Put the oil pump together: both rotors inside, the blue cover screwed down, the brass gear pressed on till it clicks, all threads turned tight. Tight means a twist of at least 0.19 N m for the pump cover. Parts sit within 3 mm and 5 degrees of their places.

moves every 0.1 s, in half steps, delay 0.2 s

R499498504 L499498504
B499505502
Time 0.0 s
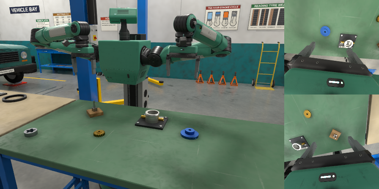C517 R425547496500600500409500541110e348504548 L543545454500600499409500541110e607515518

B498517507
R504498501 B496531512
B495543516
B494549519
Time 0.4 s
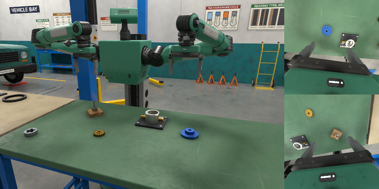C517 R430547494500600499408501540110e352504546 L548544454500600499408501540110e611515518

L506500500 B493549519
B494542517
B496530512
B498515506
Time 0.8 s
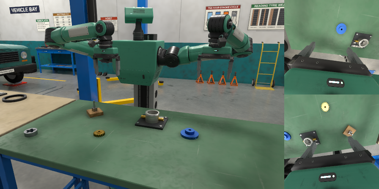C517 R459547486499600500406499534110e375504533 L580546452499600500406499535110e636515520

hold
hold
hold
hold
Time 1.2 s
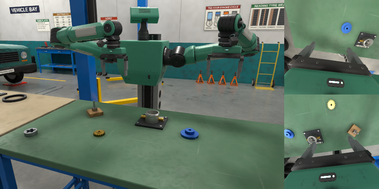C517 R465547484500600500406500533110e384505529 L587545452500600499406500533110e645514521

hold
hold
hold
R484504500500500500474 L496496504
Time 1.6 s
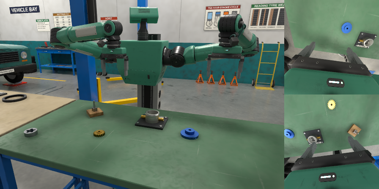C517 R466547484499600500406500533110e385504529 L588545452499600500406500533110e646515522

R474510496500502500500
R455520490500504500500
R437528484500504500500
R419536479500506500500
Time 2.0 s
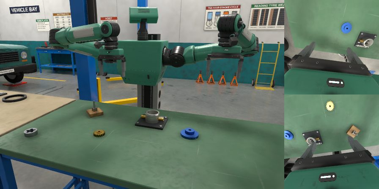C517 R462549483500600500406500534110e383505530 L587545452500600500406500533110e646515522

R411540477500508500500
R411540477499508499500
R412540475500508500500
R411540477499510501500e468522527
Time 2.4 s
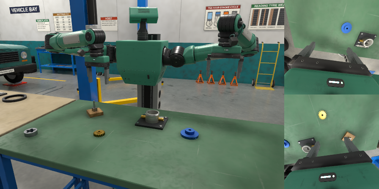C517 R444557477500600500408500538084e374512535 L587545452500600500406500533110e646515522

R411540477499510501500e470520527
R411540477500510500500
R409542476500510500500
R409540476499510501500
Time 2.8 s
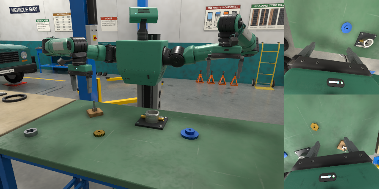C517 R425567471500600500411500545084e365518542 L587545452500600500406500533110e646515522

R411540474499510501500
R411540474500510500500
R411540477500510500500
R411542477499510501500
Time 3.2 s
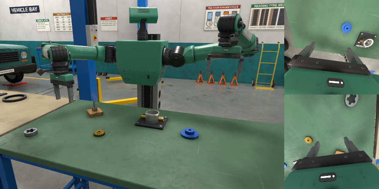C517 R405576465500600500414500552084e361524547 L587545452500600500406500533110e646515522

R412544475499508501500
R414546477499508501500
R418550478500508500500
R427556480499508499500
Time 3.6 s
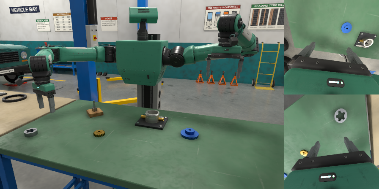C517 R385586459500600500418500558084e359529548 L587545452500600500406500533110e646515522

R437560484499508501500e509522487
R454556489
R474548493499502501500
R489536498
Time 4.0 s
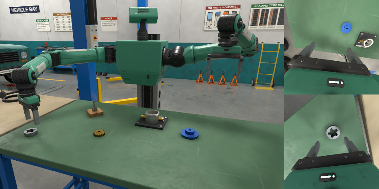C517 R370599454500600501422500562084e360534547 L587545452500600500406500533110e646516522

R494522500
R497510503
hold
hold
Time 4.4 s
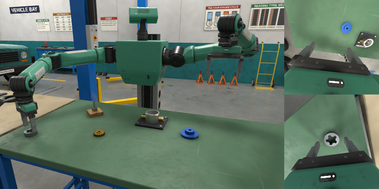C517 R367606453500600500422500563084e361538546 L587545452500600500406500533110e646516522

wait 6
R500496503
hold
R500498503
hold
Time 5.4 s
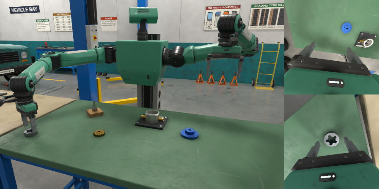C517 R367606453500600500422500563084e361538546 L587545452500600500406500533110e646516522

hold
R500504503
R499512504499502499500
R497514503
R497512503497500500500
hold
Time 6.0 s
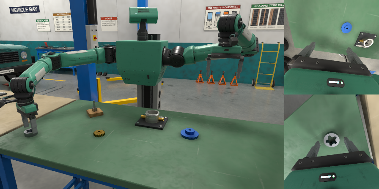C517 R367608453500600500423500563084e360539546 L587545452500600500406500533110e646516522

R499502504
hold
R500500503500500500460
R500498503500500500460
R500498503500500500460
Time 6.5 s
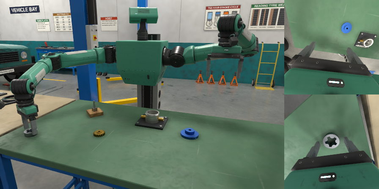C517 R367609453500600499423501563084e360540547 L587545452500600500406500533110e646516522

R499498501500500500460
R499498501500500500490
R500498503500500500490
R500492503500500500490
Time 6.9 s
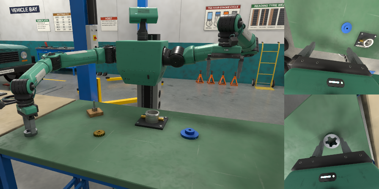C517 R367609453500600499423501563055e360540546 L587545452500600500406500533110e646516522

R503478503
R519464506500498500500
R543454512500496500500
R568452517499494499500 L500498503
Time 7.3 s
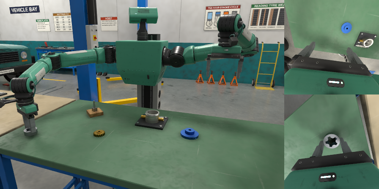C517 R368607454500600499422500563055e360539547 L587545452500600500406500533110e646516522

R586460520499494499500
R595472523500494500500
R600478522501494499500
R602482524501492499500
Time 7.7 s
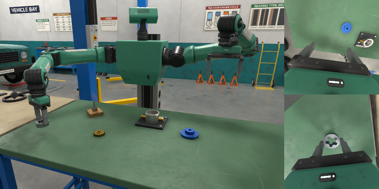C517 R384598457500600498420501560055e359535548 L587545452500600500406500533110e646516522

R602484524500492500500
R601486525500492500500
R601486525500492500500e525490469
R599486524500492500500e528488469 Le499492499
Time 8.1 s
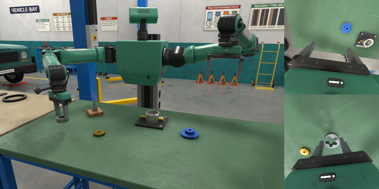C517 R406595462500600499417500555055e361533545 L587545452500600500406500533110e646515522

R600486522500492497500e532494464
R601486525500492497500e536494462
R599484524500492500500
R599484524500492500500
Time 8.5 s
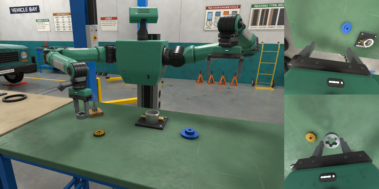C517 R429592467500600499413501550055e366531539 L587545452500600500406500533110e646515522

R602484524500492500500
R601486525500492500500
R599486524499490499500
R599484524500490497500
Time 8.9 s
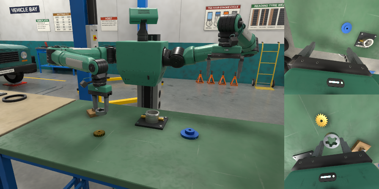C517 R452590472499600499410500544055e376529530 L587545452500600500406500533110e645516522

R599484524501492499500
R599486524500492500500
R601486525500492500500
R601486525499494499500
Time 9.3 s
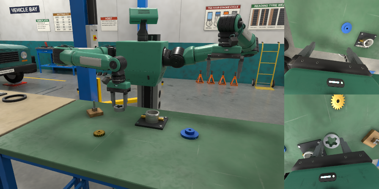C517 R474587477500600499408500538055e389528521 L587545452500600500406500533110e645516522

R599488524499494499500
R596492524500494500500
R592498523500494500500
R581508521499494499500
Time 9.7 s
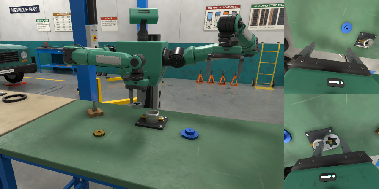C517 R497585482500600499406500533055e406527513 L587545452500600500406500533110e645515522

R563518516
R540522512
R517520507500498500500
R504514504
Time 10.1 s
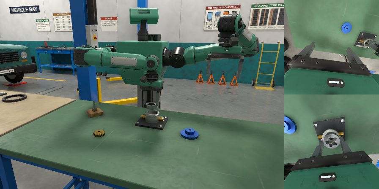C517 R513588486500600499405500530055e421528509 L587545452500600500406500533110e645515522

hold
hold
hold
hold
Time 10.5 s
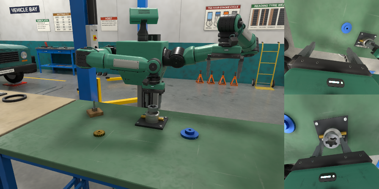C517 R515591486500600499404500530055e424530508 L587545452500600500406500533110e645515522

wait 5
R497502503
R497508503
R499510504499502499500
R499508504
R500506503
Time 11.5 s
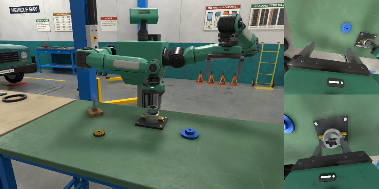C517 R515593486500600499405500530055e424531508 L587545452500600500406500533110e645515522

R499508501
R499508501
R497508503
R497508503500500500500
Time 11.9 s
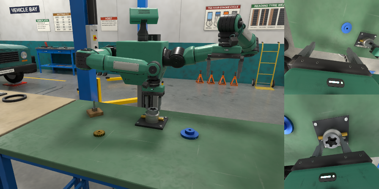C517 R515595486500600499405501530055e424532508 L587545452500600500406500533110e645515522

R499510501
R499508501
R499506501
hold
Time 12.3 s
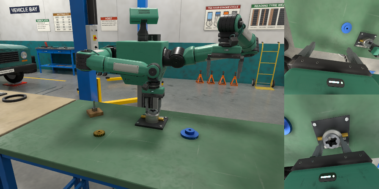C517 R515598486500600499405500530055e424533508 L587545452500600500406500533110e645515522

hold
R499496501500500500513
hold
hold
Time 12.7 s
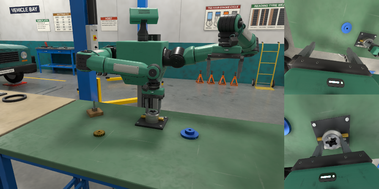C517 R515598486500600499405500530058e424534508 L587545452500600500406500533110e645515522

R499490504
R495476506500502500480
R471462512500506500500
R443456522500510500500
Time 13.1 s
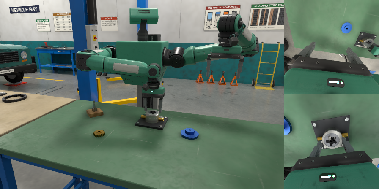C517 R514597486500600499405500531068e424533508 L587545452500600500406500533110e645515522

R418460529500514500500
R403470534500518500500
R397480537500520500500
R397486537500520500500
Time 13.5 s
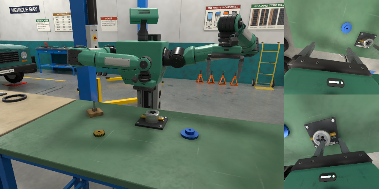C517 R501588491500600499408501539048e412528511 L587545452500600500406500533110e645515522

R396490539501520501500
R393492539501522501500
R393492539501522501500
R395492537503522500500
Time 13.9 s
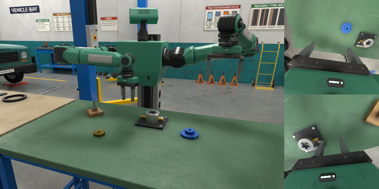C517 R478586499500600498415501553048e390526521 L587545452500600500406500533110e645515522

R396492539501522499500e414496579
R396494539500520500500e414494587
R395498537501520501500e422502591
R395504537501518501500e428510596
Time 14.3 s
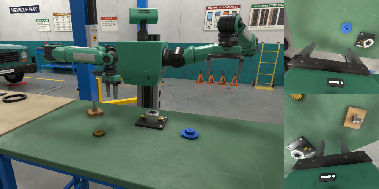C517 R455584506501600499425502566048e369526537 L587545452500600500406500533110e645516522

R406518534501514501500e439516590
R424534529500512500500e458520575
R453548520
R479556508
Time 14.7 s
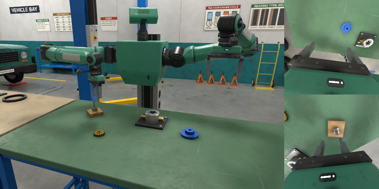C517 R433587514500600499434501575048e353527558 L587545452500600500406500533110e645515522

R495548503500502503500
R500534503
R500518503500500500500
hold
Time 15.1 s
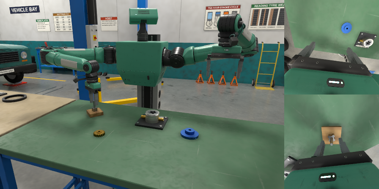C517 R429598515500600499436500577048e349533564 L587545452500600500406500533110e645516522

hold
hold
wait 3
R499504501
R500508500500500500460
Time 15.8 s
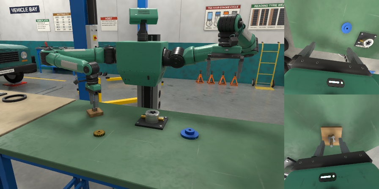C517 R429600515500600499436501577048e350535564 L587545452500600500406500533110e645516522

R499506501499500501460
R499500501499500501464
hold
hold
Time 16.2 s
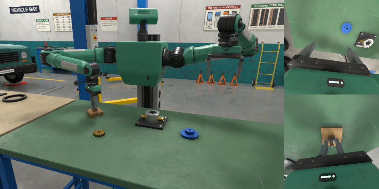C517 R429601515499600499436500577015e350535563 L587545452500600500406500533110e645516522

hold
hold
hold
R500496503
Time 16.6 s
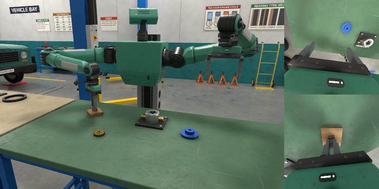C517 R429601515499600499436500577011e350535563 L587545452500600500406500533110e645516522

R500486503
R499474501
R501460501500498500500
R508450500500496500500
R535450491500492500500
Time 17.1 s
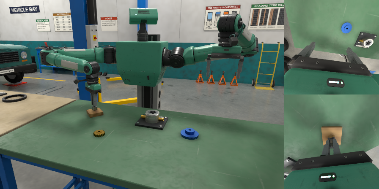C517 R429598515499600499436500577011e350534563 L587545452500600500406500533110e645516522

R563454481500488500500e537470434
R581462473500486500500e552472418
R592470469500484500500e564482410
R595480469499484499500e569488414
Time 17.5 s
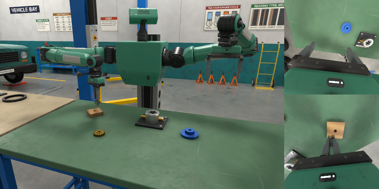C517 R436588512499600499431500573011e354528555 L587545452500600499406500533110e645516522

R593484470499482499500e575488419
R593486470499482499500e578492425
R595488472499480499500e585494428
R595488472500480500500
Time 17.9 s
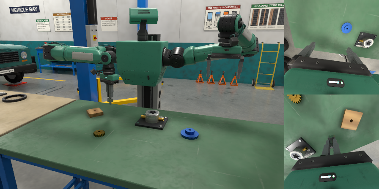C517 R457583505499600499423500563011e370524536 L587545452500600500406500533110e645516522

R595488469500482500500
R595488469499482499500
R593490470499482499500
R593492470499482499500
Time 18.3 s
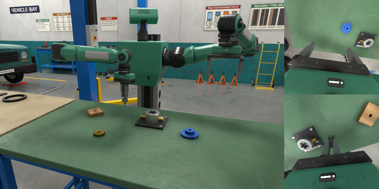C517 R479581498499600499414499552011e389523522 L587545452500600500406500533110e645516522

R593496470499484499500
R589506472499486499500
R579516474499488499500
R556528483499492499500
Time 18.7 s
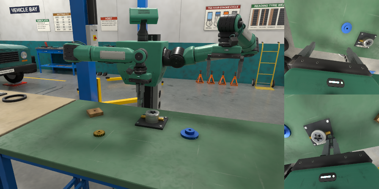C517 R500580491499600499408500540011e410523512 L587545452500600500406500533110e645515522

R531536490499496499500
R511534497499498499500
R500522500
R497510503
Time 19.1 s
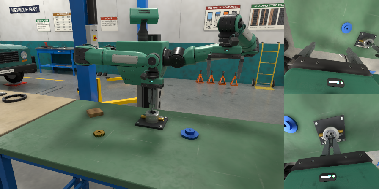C517 R514586487500600499406500533011e423527509 L587545452500600500406500533110e645515522

hold
hold
hold
hold
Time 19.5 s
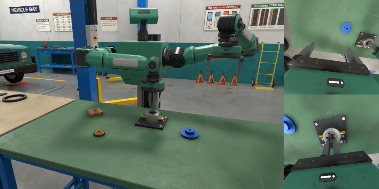C517 R514589487500600499406500533011e423529508 L587545452500600500406500533110e645515522

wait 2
R497500503
R497502503500498500500
R499506501
R499508501
R499508501
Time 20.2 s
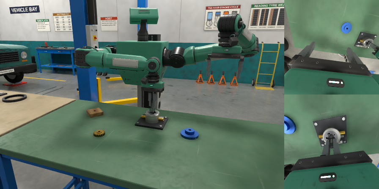C517 R514590486500600499405500532011e423529508 L587545452500600500406500533110e645515522

R497508503
R499508504
R500508503
R500510503
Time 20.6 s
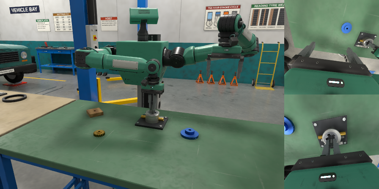C517 R514592486500600499405500532011e423531508 L587545452500600500406500533110e645515522

R499510501
R497508503
R497508503
R499506501
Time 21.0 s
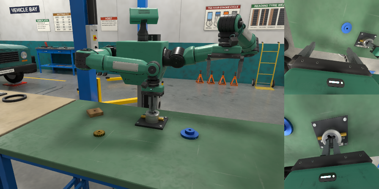C517 R514595486500600499405500532011e423532508 L587545452500600500406500533110e645515522

hold
hold
hold
R499498504499500499523
hold
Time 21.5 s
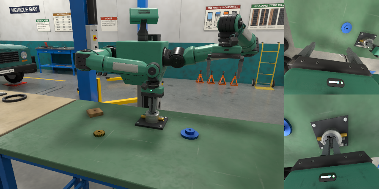C517 R514596486500600499405500532011e423533508 L587545452500600500406500533110e645515522

R499498501
hold
R499492501 L495504503500498500462
R497480503 L486514504e497506492
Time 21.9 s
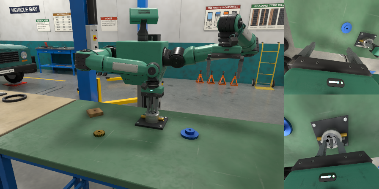C517 R514596486500600499405501532034e423533508 L587545452500600500406500533110e645515522

R497466503 L473532503500494500500e495514485
R500456503 L459556501500486500500e492520476
R496450504 L446572500500480500500e489512474
R486446506 L439582499500478500500e484500473
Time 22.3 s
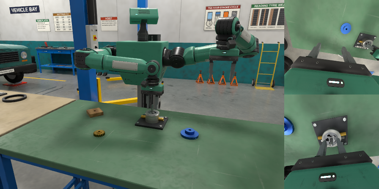C517 R514593486500600498405501532034e423531508 L584549452500600500405500531072e645517520

R464446513e471468509 L436584500499474499500e480502466
R438450525 L435584501499472499500
R415458532 L436586502499472501500
R406468537 L441590501499472501500e469508456
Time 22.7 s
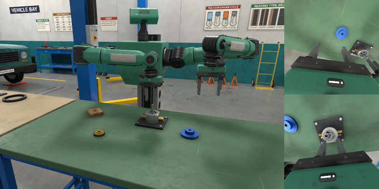C517 R510581488500600498405501532034e419524510 L572568452500600500401500514072e641519513

R404474538501500501500 L452594500500474500500e469514456
R403478537 L465596501499476501500
R402480538 L477588501499480501500
R402482538 L487572502499486501500
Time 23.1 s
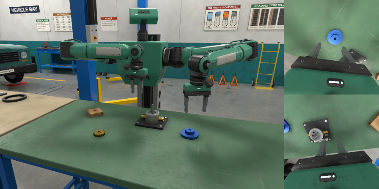C517 R490574495501600498405501532034e399520517 L559588451501600501400501493072e635520504

R400484540 L494554500499492501500e489526485
R400484540e415498569 L497536500e492522488
R400484537e419498573 L499518501
R400482537503500500500e421502580 L500504503499500499500
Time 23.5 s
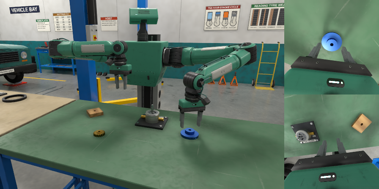C517 R469570502500600498405501532034e379520529 L556605451500600500402500482072e632524500

R402484538e428506584
R402482538e430508591
R402482538e438506594
R400484537 L499498501
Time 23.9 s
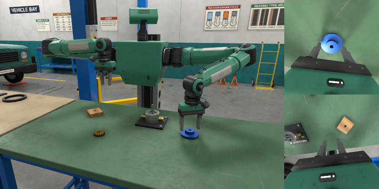C517 R447566510501600499405501532034e361520547 L556608451500600500402500482072e632525499

R400484537
R402486538
R403492537
R408496534e472514598
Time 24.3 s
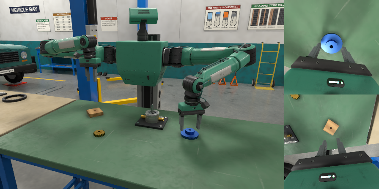C517 R425563518501600499405501532034e348522569 L556608451500600500402500482072e631525499

R420506530
R438516525
R458522517
R479522508
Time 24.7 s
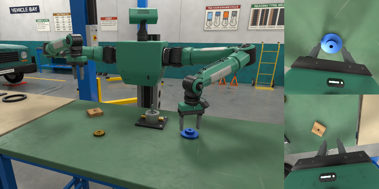C517 R405562525501600499405501532034e341526591 L556608451500600500402500482072e631525499

R495516503
R500506503
hold
hold
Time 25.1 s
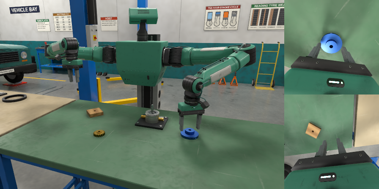C517 R399567527501600500405501532034e340529598 L555608451500600500402500482072e631525499

hold
hold
L502496504
hold
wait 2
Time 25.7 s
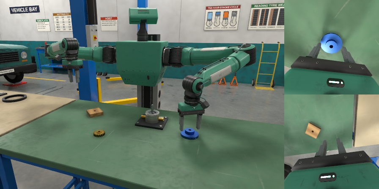C517 R399567527500600500405500532034e340529598 L556608451500600500402500482072e632525499

L501506501
L503512503
L503514503499500501500
L501514501
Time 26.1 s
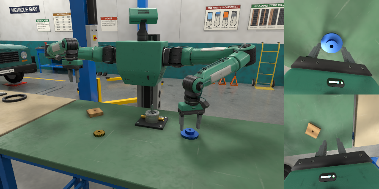C517 R399567527500600499405500532034e340529598 L556608452500600500402500482072e632525499

hold
L500502503
L500498503500500500460
L500498503500500500460
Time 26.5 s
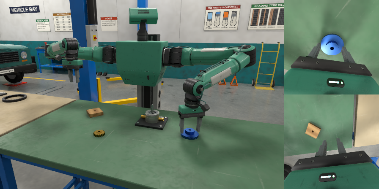C517 R399567527500600500405500532034e340529598 L556611452500600500402500482072e632527499

L501498501500500500460
L501498501500500500460
L501498501500500500490
L500498503500500500490
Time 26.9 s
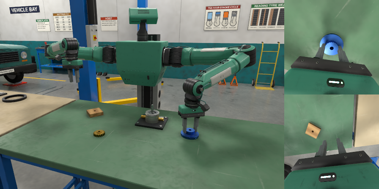C517 R399567527500600500405500532034e340529598 L556611452500600500402500482043e632527499

L500496503500500500490
L499486504500498500500
L495470506500494500500
L481450518499488499500
L465436530499484499500
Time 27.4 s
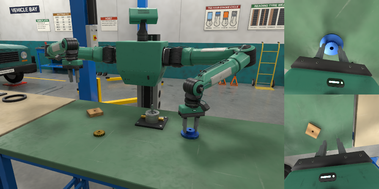C517 R399567527500600500405500532034e340529598 L556610452500600500402500481043e632526499

L447434544500478500500
L437438553500472500500e476470479
L431444559500470500500e466464472
L429448562500470500500e458464468
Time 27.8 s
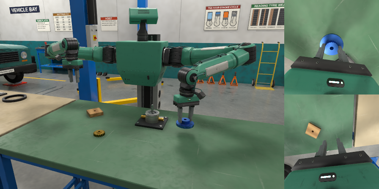C517 R399567527500600500405500532034e340529598 L549598458500600499405499469043e631523499

L429450562500470500500e453464466
L429454562500470500500e444464464
L428460559500472500500e441460464
L433468558500474500500e437462465
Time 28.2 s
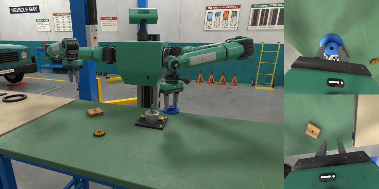C517 R399567527500600500405500532034e340529598 L533587471500600499415500448043e622515492

L442484550499480501500e443470471
L454502540499488501500
L473512524501494501500
L491516510
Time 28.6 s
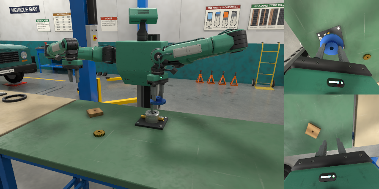C517 R399567527500600500405501532034e340529598 L517580483500600499426499432043e609507485

L500510503
hold
hold
hold
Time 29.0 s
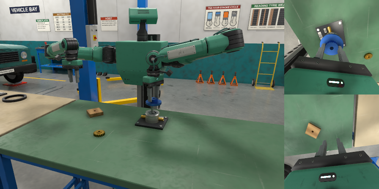C517 R399567527500600500405501532034e340529598 L514583486500600500428500430043e605507482

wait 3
L500500503
L496504504
L493506505501500501500
L495506503
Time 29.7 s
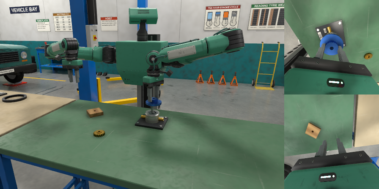C517 R399567527500600499405501532034e340529598 L513584486500600500428500430043e605507482

L497506503
L500508503
L501510501
L501510501
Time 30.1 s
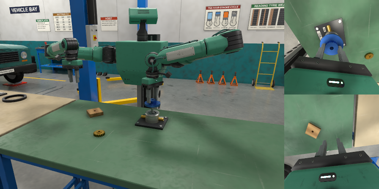C517 R399567527500600500405501532034e340529598 L512586487499600501428500430043e603508481

L501508501
L501508501
L500508503
L500508503
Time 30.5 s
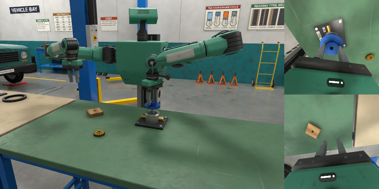C517 R399567527500600500405501532034e340529598 L512588487499600501428500430043e603509480

L501510501
L501510501
L501508501
L501508501
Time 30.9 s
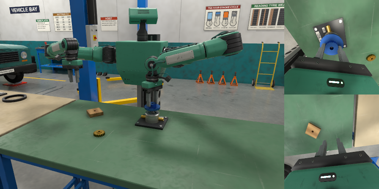C517 R399567527500600499405501532034e340529598 L512591487499600501428500430043e602511480

L500508503
L500508503
L501510501
L501510501
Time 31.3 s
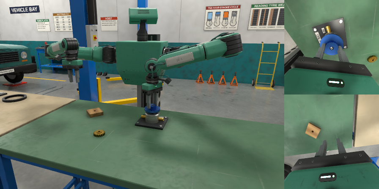C517 R399567527500600499405501532034e340529598 L512593487499600501428500430043e602512479

L501508501
L501508501
L500506503
hold
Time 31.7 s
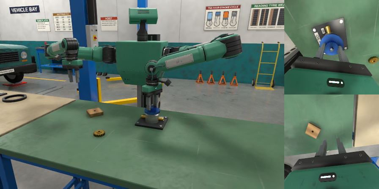C517 R399567527500600499405501532034e340529598 L512596487499600501428500430043e602513479

L501498501500500500500
hold
hold
hold
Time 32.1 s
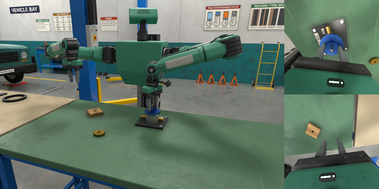C517 R399567527500600499405501532034e340529598 L512596487500600501428500430043e601514478

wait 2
L500498503500522503500
L500498503500546503500
L500498503499572501500
L500498503499592501500e500502500
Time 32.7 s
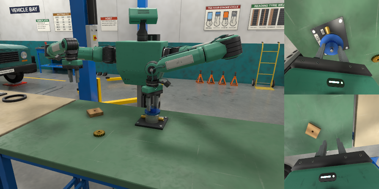C517 R399567527500600500405501532034e340529598 L512596487499600501421500439043e602514479

L500498503500600503500
L500498503501600501500e503502500
L500498503501600501500
L499498501501600501500e501504499
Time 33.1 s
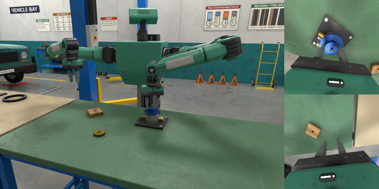C517 R399567527500600500405501532034e340529598 L512597487499600500400499504043e602515479

L499498501501602501500
L499498501500602503500e501502501
L499498501500600503500
L499498501501600501500
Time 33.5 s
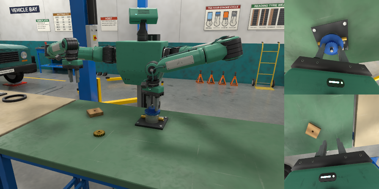C517 R399567527500600499405500532034e340529598 L513597487500600500432499573043e602515478

L499498501501602501500e499506499
L499498501501602501500
L500498503501600501500e501500501
L499498504501600501500
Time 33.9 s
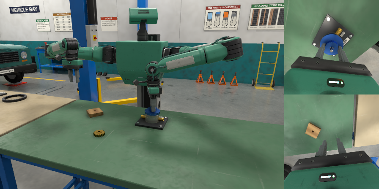C517 R399567527500600499405500532034e340529598 L513597487499600500503500600043e603516479

L499498504500600500500
L499498504501600499500e496502496
L499498504501602499500
L499498504501602499500e497500497
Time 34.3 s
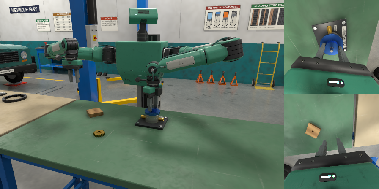C517 R399567527500600500405500532034e340529598 L513597486499600500571501570043e603517479

L499498504503600500500
L499498504501600499500e497500497
L499498504500602500500
L500498503500602500500e499500499
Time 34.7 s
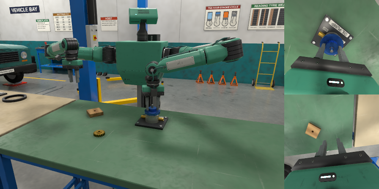C517 R399567527500600500405500532034e340529598 L512597486499600500600501500043e603517479

L500498503500600500500
L500498503500596500500
L500498503500580500500e499500499
L500498503500554500512
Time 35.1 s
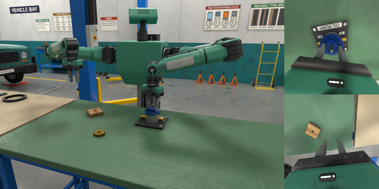C517 R399567527500600499405501532034e340529598 L512597486499600500571501430043e603517479

L500498503500508500500
L501500501500464500500
L503500503500428500500
L503498503500406500500e497496500
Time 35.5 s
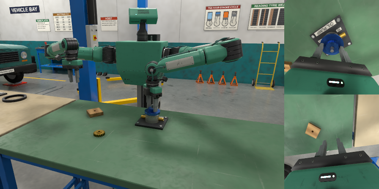C517 R399567527500600499405501532034e340529598 L512597487499600500552501415055e603517478

L501498501500400500500
L501498501500398500500
L501500501500396500500e496498499
L501500501500398500500
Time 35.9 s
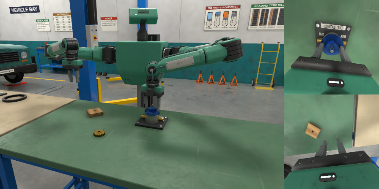C517 R399567527500600499405501532034e340529598 L512597487499600500595501469055e603517478

L501498501500398500500
L501498501500398500500e496498499
L501498501500398500500
L500498503500396500500e496496499
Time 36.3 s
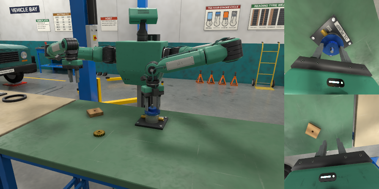C517 R399567527500600499405501532034e340529598 L512597486499600501589501546055e603517478

L503500503500396500500
L503498503500398500500
L501498501500398500500e496498499
L501500501500398500500
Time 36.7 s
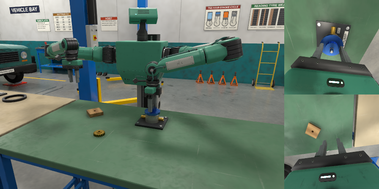C517 R399567527500600500405501532034e340529598 L512597487499600500530500595055e603516479

L501500501500398500500e497492500
L501498501500398500500
L500496503500398500500
L500498503500398500500
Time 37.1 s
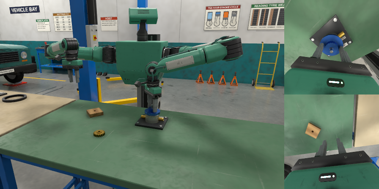C517 R399567527500600500405501532034e340529598 L512597487499600500454499589055e602516479

L501500501500396500500e496496499
L501500501500396500500
L501498501500398500500
L501498501500402500500e500498500
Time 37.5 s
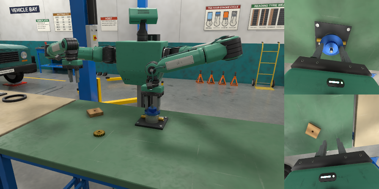C517 R399567527500600499405501532034e340529598 L512597487499600500404499529055e602515478

L501498501499420501500
L500498503499442501500
L502500504500470500500
L501500501500490500500
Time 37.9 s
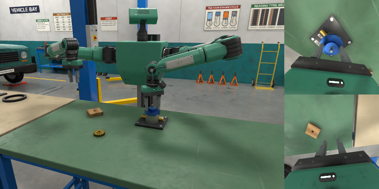C517 R399567527500600500405501532034e340529598 L512597487499600500407499464055e602515479

hold
L501498501
L503498503500506500460
L501498501500522500460
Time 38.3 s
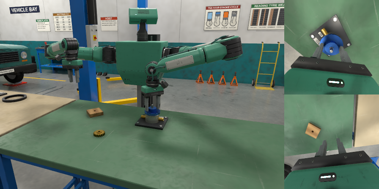C517 R399567527500600499405501532034e340529598 L512597487499600500411499455055e602515479

L501498501500544500460e499498499
L501498501500570500490
L501500501500590500490e499500499
L500500500500598500490
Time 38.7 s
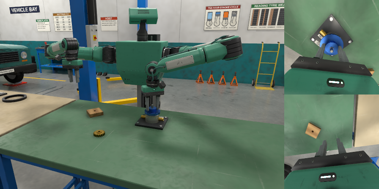C517 R399567527500600499405501532034e340529598 L512597487499600500402499479043e602515479

L500500500500600500500
L499500501500600500500e499500499
L499500501500600500500
L499500501500600500500
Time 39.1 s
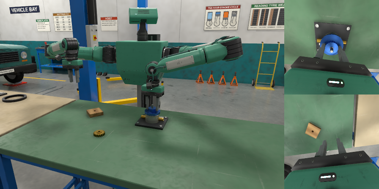C517 R399567527500600499405501532034e340529598 L513597487499600500414499551043e603516479

L499500501500598500500e497504497
L499500501500600500500
L499500501500600500500e499500499
L499500501500600500500
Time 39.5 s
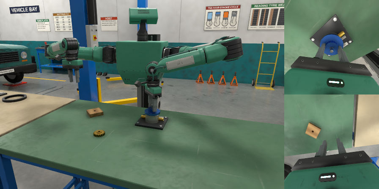C517 R399567527500600499405500532034e340529598 L513597487499600500473500596043e603516479

L497500503500600500500
L497500503500600500500e497502497
L497500503501600501500
L499500504501600501500e500500500
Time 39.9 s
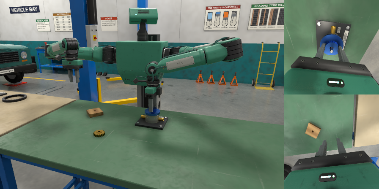C517 R399567527500600500405500532034e340529598 L513597486499600500548501588043e603517479

L499500504500600500500
L499500504500600500500
L499500504500598500500e497506497
L499500504501598499500
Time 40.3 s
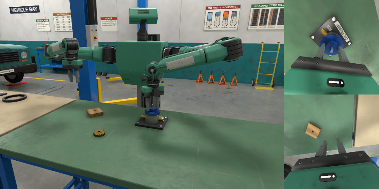C517 R399567527500600500405500532034e340529598 L513597486499600500595501530043e603516479

L499500504501600499500e497498497
L499500504500600500500
L499500504500600500500
L502500504500600500500e496502499
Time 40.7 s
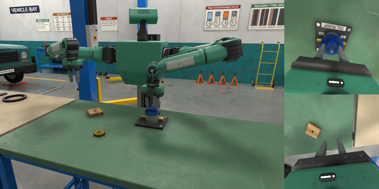C517 R399567527500600500405500532034e340529598 L512597486499600500590501456043e603517478

L502498504500596500500
L502498504500578500500
L500498503500554500512
L500498503500508500500
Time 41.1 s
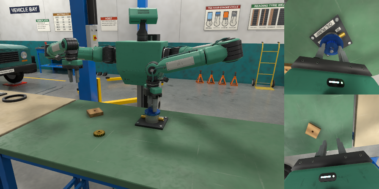C517 R399567527500600500405501532034e340529598 L512597486499600500537501407043e603517478

L500498503500462500500e496494499
L501500501500426500500
L501500501500402500500
L501500501500394500500e496498499
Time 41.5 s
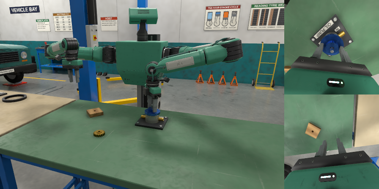C517 R399567527500600499405501532034e340529598 L512597487499600500543501410055e603518478

L501498501500394500500
L501498501500392500500
L503498503500392500500e497496500
L501498501500392500500
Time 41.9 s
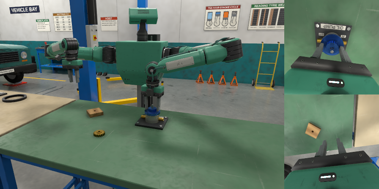C517 R399567527500600500405501532034e340529598 L512597487499600500595501468055e603517478

L501498501500394500500
L501500501500394500500e496498499
L501500501500392500500
L500498503500392500500
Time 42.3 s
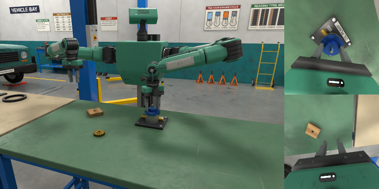C517 R399567527500600499405501532034e340529598 L512597487499600500588501548055e603517479

L503498503500392500500e497496500
L503498503500392500500
L501498501500394500500
L501500501500394500500e496498499
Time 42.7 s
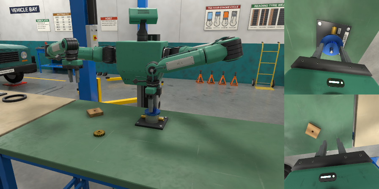C517 R399567527500600500405501532034e340529598 L512597487499600500524500597055e603516479

L501500501500392500500
L501498501500392500500
L501498501500392500500e496498499
L501498501500392500500
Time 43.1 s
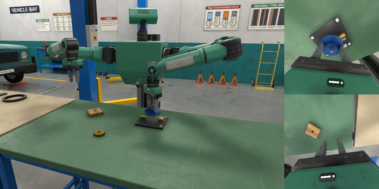C517 R399567527500600500405501532034e340529598 L512597487499600500445499583055e602516478

L500498503500394500500e496496499
L500500503500394500500
L501498501499396501500e501496501
L501498501499416501500
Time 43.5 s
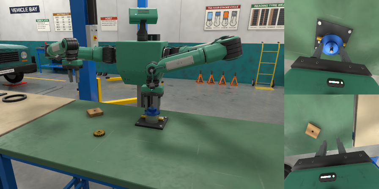C517 R399567527500600500405501532034e340529598 L512597487499600501401499516055e602515478

L501498501500440500500
L501500501500468500500
L501500501500490500500
hold
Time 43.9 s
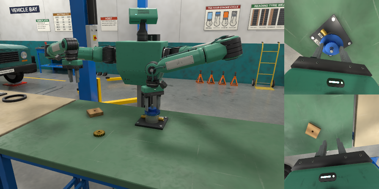C517 R399567527500600499405501532034e340529598 L512597487499600500408499460055e602515479

hold
L500498503500524500460
L500498503500550500460
L501498501500576500460e499500499
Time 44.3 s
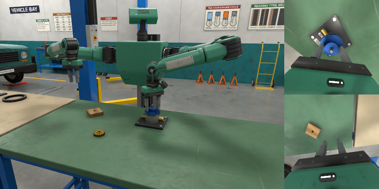C517 R399567527500600499405501532034e340529598 L512597487499600500408499461055e602515479

L500498500500596503490
L500500500500606503490e501500501
L500500500500608500490
L500500500500608500500
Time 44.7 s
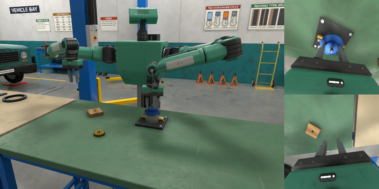C517 R399567527500600499405501532034e340529598 L513597487499600500402499522043e602516478

L499500501500608500500e497506497
L499500501500606500500
L499500501501606501500e500498500
L499500501501608501500
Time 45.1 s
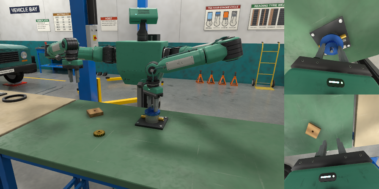C517 R399567527500600499405500532034e340529598 L513597487499600500451499587043e602516478

L497500503500608500500
L497500503501608501500e497506497
L497500503501608501500
L497500503501606501500e499504499
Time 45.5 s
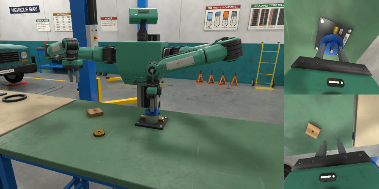C517 R399567527500600500405500532034e340529598 L513597486499600500530500595043e603517478

L499500504500606500500
L499500504500608500500e496500499
L499500504501608501500
L499500504503608500500
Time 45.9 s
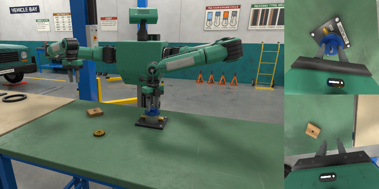C517 R399567527500600500405500532034e340529598 L513597486499600500590501543043e603517478

L499500504500608500500e494502498
L499500504500606500500
L500500506500606500500
L500500506500608500500e499500499
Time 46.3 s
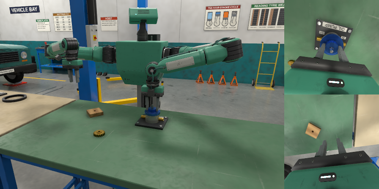C517 R399567527500600499405500532034e340529598 L512597486499600500593501462043e603517478

L502500504500604500500
L502500504500584500500
L502500504500556500512
L502498504500510500500
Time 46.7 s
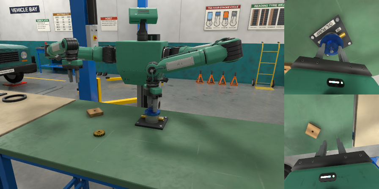C517 R399567527500600499405501532034e340529598 L512597486499600500539501408043e603517478

L501498501500464500500e497494500
L501500501500426500500
L501498501500404500500
L501498501500396500500e499498499
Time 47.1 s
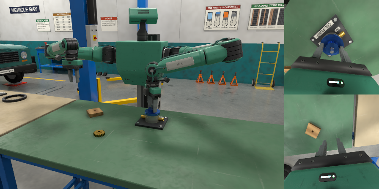C517 R399567527500600499405501532034e340529598 L512597487499600500543501410055e603518478

L501498501500394500500
L501498501500394500500
L501500501500394500500e497496500
L501500501500394500500
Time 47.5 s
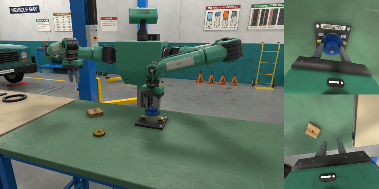C517 R399567527500600499405501532034e340529598 L512597487499600501595502468055e603517478

L501498501500394500500
L501498501500394500500e496498499
L501500501500394500500
L501500501500394500500
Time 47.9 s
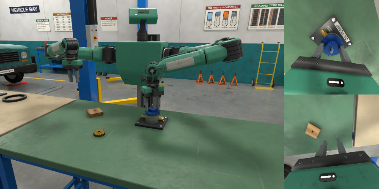C517 R399567527500600499405501532034e340529598 L512597487498600501588501547055e603517479

L503498503500394500500e497498500
L501498501500394500500
L500498503500394500500
L500498503500394500500e496494499
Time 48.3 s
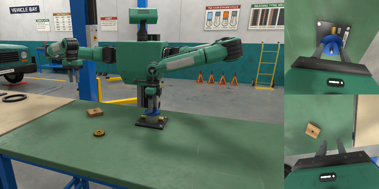C517 R399567527500600500405501532034e340529598 L512597487498600500527500596055e603517479

L501500501500394500500
L501500501500394500500
L501498501500394500500e499498499
L501498501500394500500
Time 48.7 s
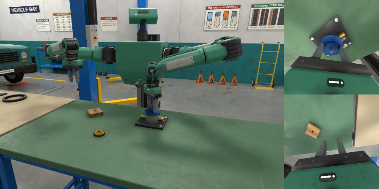C517 R399567527500600499405501532034e340529598 L512597487499600500448499585055e602516478

L501498501500394500500e500494500
L501498501500394500500
L500498503500398500500
L500500503500418500500
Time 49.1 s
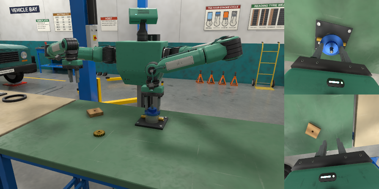C517 R399567527500600500405501532034e340529598 L512597487499600500402499521055e602515478

L501500501499440501500e500498500
L501498501499468501500
hold
hold
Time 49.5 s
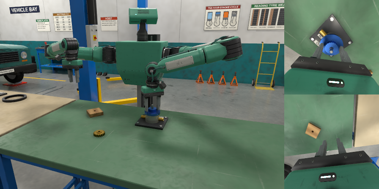C517 R399567527500600499405501532034e340529598 L512597487499600500406499465055e602515478

hold
L501500501500520500460
L501500501500544500460
L501498501500568500460
L501498501500588500490e500496500
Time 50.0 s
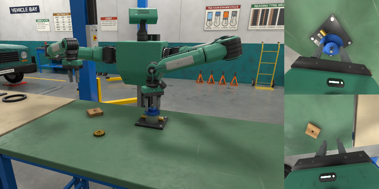C517 R399567527500600499405501532034e340529598 L512597487499600500405499470052e602515478

L500498500500596500490
L500498500500596500490
L500498500500596500500e499502499
L499498501500596500500
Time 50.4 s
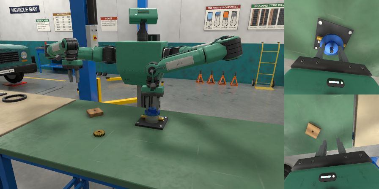C517 R399567527500600500405501532034e340529598 L513598487499600500405499531043e602516479

L499498501500596500500
L499498501501596501500e499500499
L499498501501596501500
L499498501500596500500
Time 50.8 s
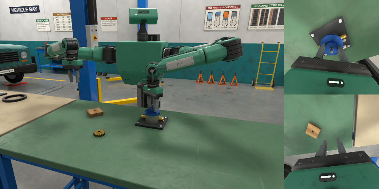C517 R399567527500600500405500532034e340529598 L513598487499600500451499587043e603517478

L499498501500596500500e499502499
L499498501501596501500
L497498503501596501500
L497498503500596500500e494502498
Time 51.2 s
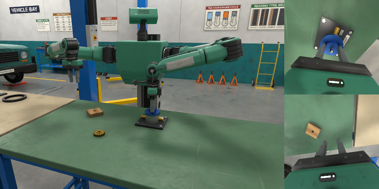C517 R399567527500600500405500532034e340529598 L513598487499600500522500598043e603516478

L499498504500596500500
L499498504500596500500e496500499
L499498504500596500500
L499498504500594500500
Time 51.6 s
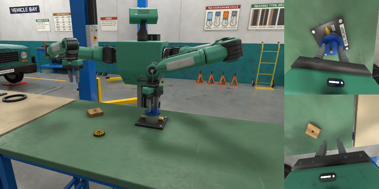C517 R399567527500600500405500532034e340529598 L513598486499600500582501557043e603517478

L499498504501580499500e497500497
L499498504501564499500
L499498504500552500500
L500498503500542500500
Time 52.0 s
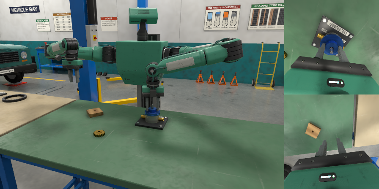C517 R399567527500600500405500532034e340529598 L512598486499600500600501492043e603517478

L500498503500538500500e496496499
L500498503500538500500
L500498503500540500500
L500498503500538500500
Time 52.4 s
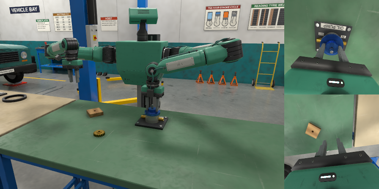C517 R399567527500600499405501532034e340529598 L512598486499600500591501459043e603517478

L500498503500528500500
L500498503500518500500
L500498503500514500500
L501498501500496500500
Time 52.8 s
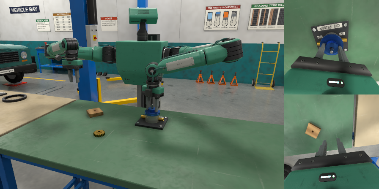C517 R399567527500600500405501532034e340529598 L512598486499600500577501437043e603518478

hold
hold
hold
hold
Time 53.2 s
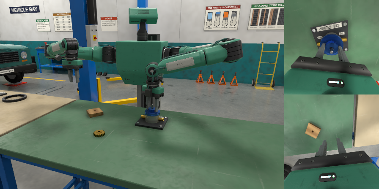C517 R399567527500600499405501532034e340529598 L512598486499600500576501435043e603518478

L501498501500498500515
hold
hold
hold
L500494503
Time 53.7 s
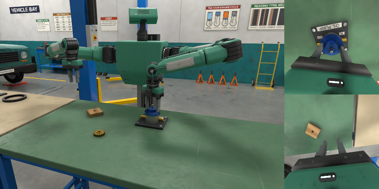C517 R399567527500600499405501532034e340529598 L512598486499600500577501436058e603518478

L500482503
L501468501500500500488
L503458503
L497454500
L484454494500496500500e487472499
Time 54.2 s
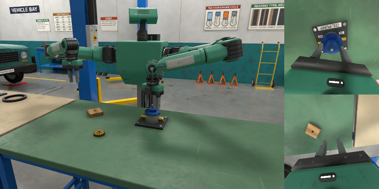C517 R399567527500600500405501532034e340529598 L512594486499600500577501436055e604516479

L466464484500494500500
L439482470500492500500
L418500459500488500500
L411514456500486500500
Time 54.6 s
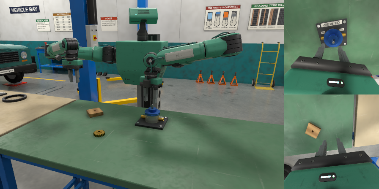C517 R399567527500600499405500532034e340529598 L508585484499600500579501438046e601511479

L411522456499486501500e408504471
L414526455499486501500
L412528454497486500500
L412530454497486500500
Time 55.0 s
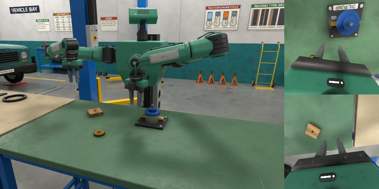C517 R399567527500600500405500532034e340529598 L489587475499600501584501446046e581511472

L412530454499484501500e409524488
L414532455499484501500e407528493
L417536458499486501500e409534497
L423540461499488501500e415534502
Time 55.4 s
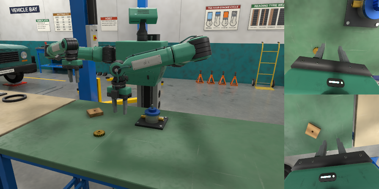C517 R399567527500600499405501532034e340529598 L469594464499600501590501456046e561516468

L436544464499490501500
L452544473499492501500
L471538482
L487530491
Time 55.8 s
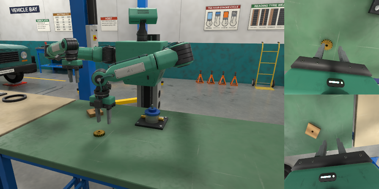C517 R399567527500600499405501532034e340529598 L452603456500600501594501465046e542523468

L497518497
hold
hold
hold
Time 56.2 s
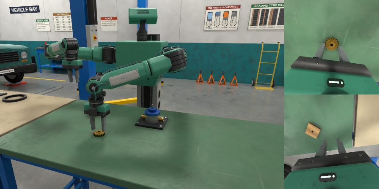C517 R399567527500600499405501532034e340529598 L447610453499600501594501466046e537528468

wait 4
L503504503
L503510503
L503512503
L503510503
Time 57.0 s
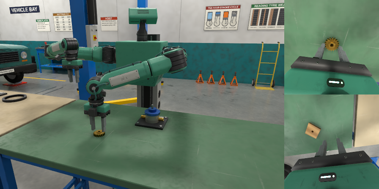C517 R399567527500600499405501532034e340529598 L447611453499600500594501466046e537528468

L503506503
L501502501
L501500501500500500460
L501500501500500500460
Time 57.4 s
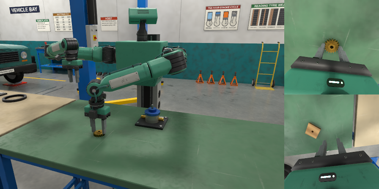C517 R399567527500600499405501532034e340529598 L447613454499600501594501466046e537530468

L501500501500500500460
hold
L503498503
L504488504
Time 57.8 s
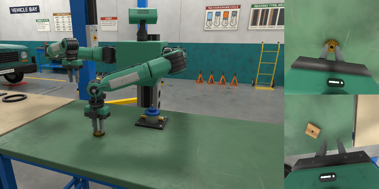C517 R399567527500600499405501532034e340529598 L447613453499600501594501466023e537530468

L509474505e503484500
L525456511500498500500e521470497
L542442522500496500500e544460496
L560442532e562458496
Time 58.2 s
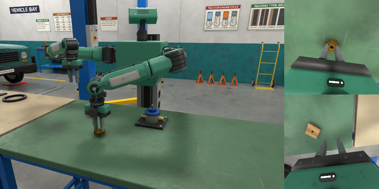C517 R399567527501600500405501532034e340529598 L448610454499600501594501466023e537528468

L574446537500496500500
L582452541500496500500
L585456543500496500500
L586462545501496499500e580474507
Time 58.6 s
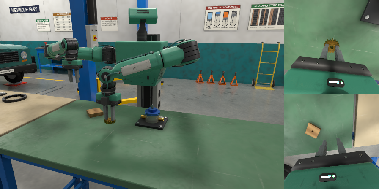C517 R399567527500600499405501532034e340529598 L462598461499600500595501469023e551519468

L586464545501496499500e580470512
L588464543501496499500
L588464543501496499500
L586466545500494500500
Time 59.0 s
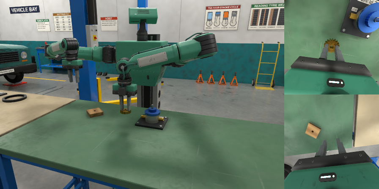C517 R399567527501600499405501532034e340529598 L480590471499600500596501472023e570512469

L586468545e582486528
L585476543501496499500e578490529
L579484541e575498530
L564498533e561506525
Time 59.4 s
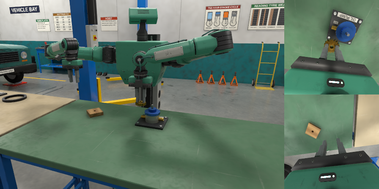C517 R399567527501600499405501532034e340529598 L499583480499600500597501475023e589508475

L548510524500498500500e544512517
L528514514e525512508
L512516508e507510501
L504510504e501506499
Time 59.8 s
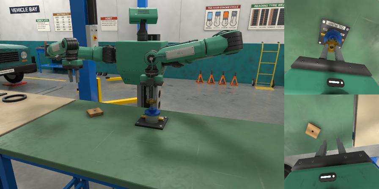C517 R399567527500600499405501532034e340529598 L512583486499600500597501477023e603509481

hold
hold
hold
hold
hold
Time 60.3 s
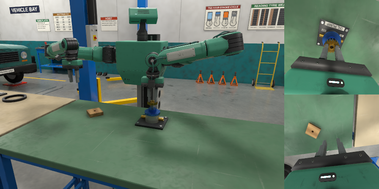C517 R399567527500600499405501532034e340529598 L512585487499600500597501477023e604510481

hold
L501498501500498500500
L503500500500496500500
L501502499500496500500
L500506500
L500508503
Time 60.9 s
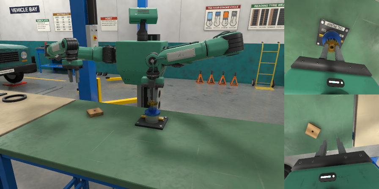C517 R399567527500600499405501532034e340529598 L513586486499600500598501479023e604511481

L502508504
L503508503
L501508501
L501508501
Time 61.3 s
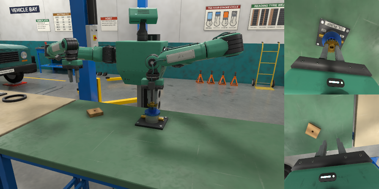C517 R399567527500600500405501532034e340529598 L512588486499600500598501479023e604512480

L501508501
L501504501
hold
L501498501
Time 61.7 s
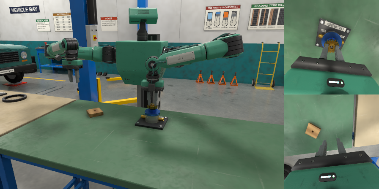C517 R399567527500600499405501532034e340529598 L512590486499600500598501479023e604513480

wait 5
L500504503
L500510503
L501516501
L501520501
L501522501
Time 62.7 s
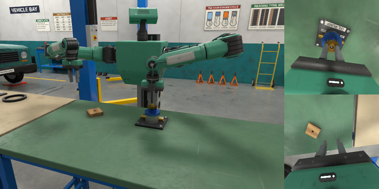C517 R399567527500600499405501532034e340529598 L512590486499600500598501480023e603513480

L501524501
hold
L501522501
L501514501
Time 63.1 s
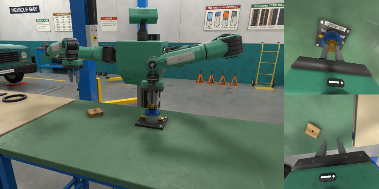C517 R399567527500600499405501532034e340529598 L512590486499600500598501480023e603513480

L501506501
L501500501
L501496501
L501494501
hold
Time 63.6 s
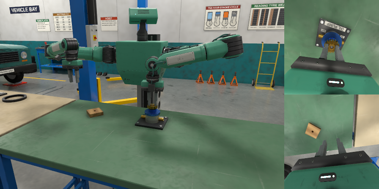C517 R399567527500600500405501532034e340529598 L512590486499600500598501479023e604513480

hold
L500496503499500499517
hold
hold
L503496503500500500540
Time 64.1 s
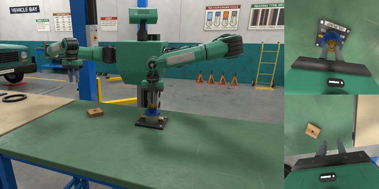C517 R399567527500600499405501532034e340529598 L512590486499600500598501479024e603513480

L503486503500500500540
L501468501500500500529
L501440501
L501418501e511464515
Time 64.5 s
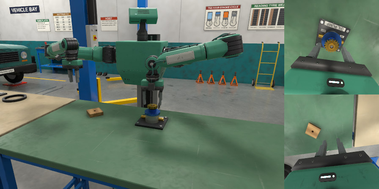C517 R399567527500600499405501532034e340529598 L512589486500600500598500479080e603512480

L502410504e508458518
L502414504e507462517
L501436501e503474511
L500458500
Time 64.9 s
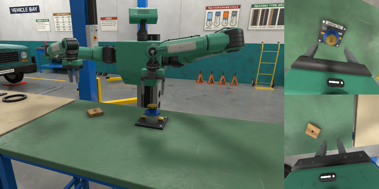C517 R399567527500600500405501532034e340529598 L512572486499600500598501479090e605505483

L501480501
hold
hold
hold
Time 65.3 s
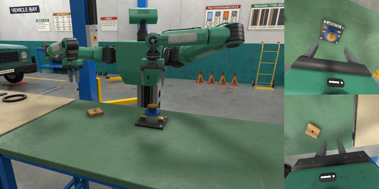C517 R399567527500600499405501532034e340529598 L512562486500600500598500479090e606501485

hold
hold
hold
hold
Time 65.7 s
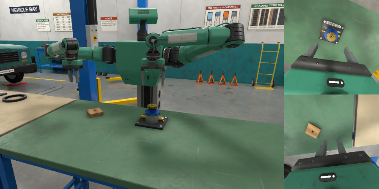C517 R399567527500600499405501532034e340529598 L512562486500600500598500479090e606501485

hold
hold
hold
hold
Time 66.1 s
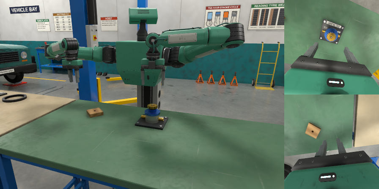C517 R399567527500600499405501532034e340529598 L512562486500600500598500479090e606501485

done
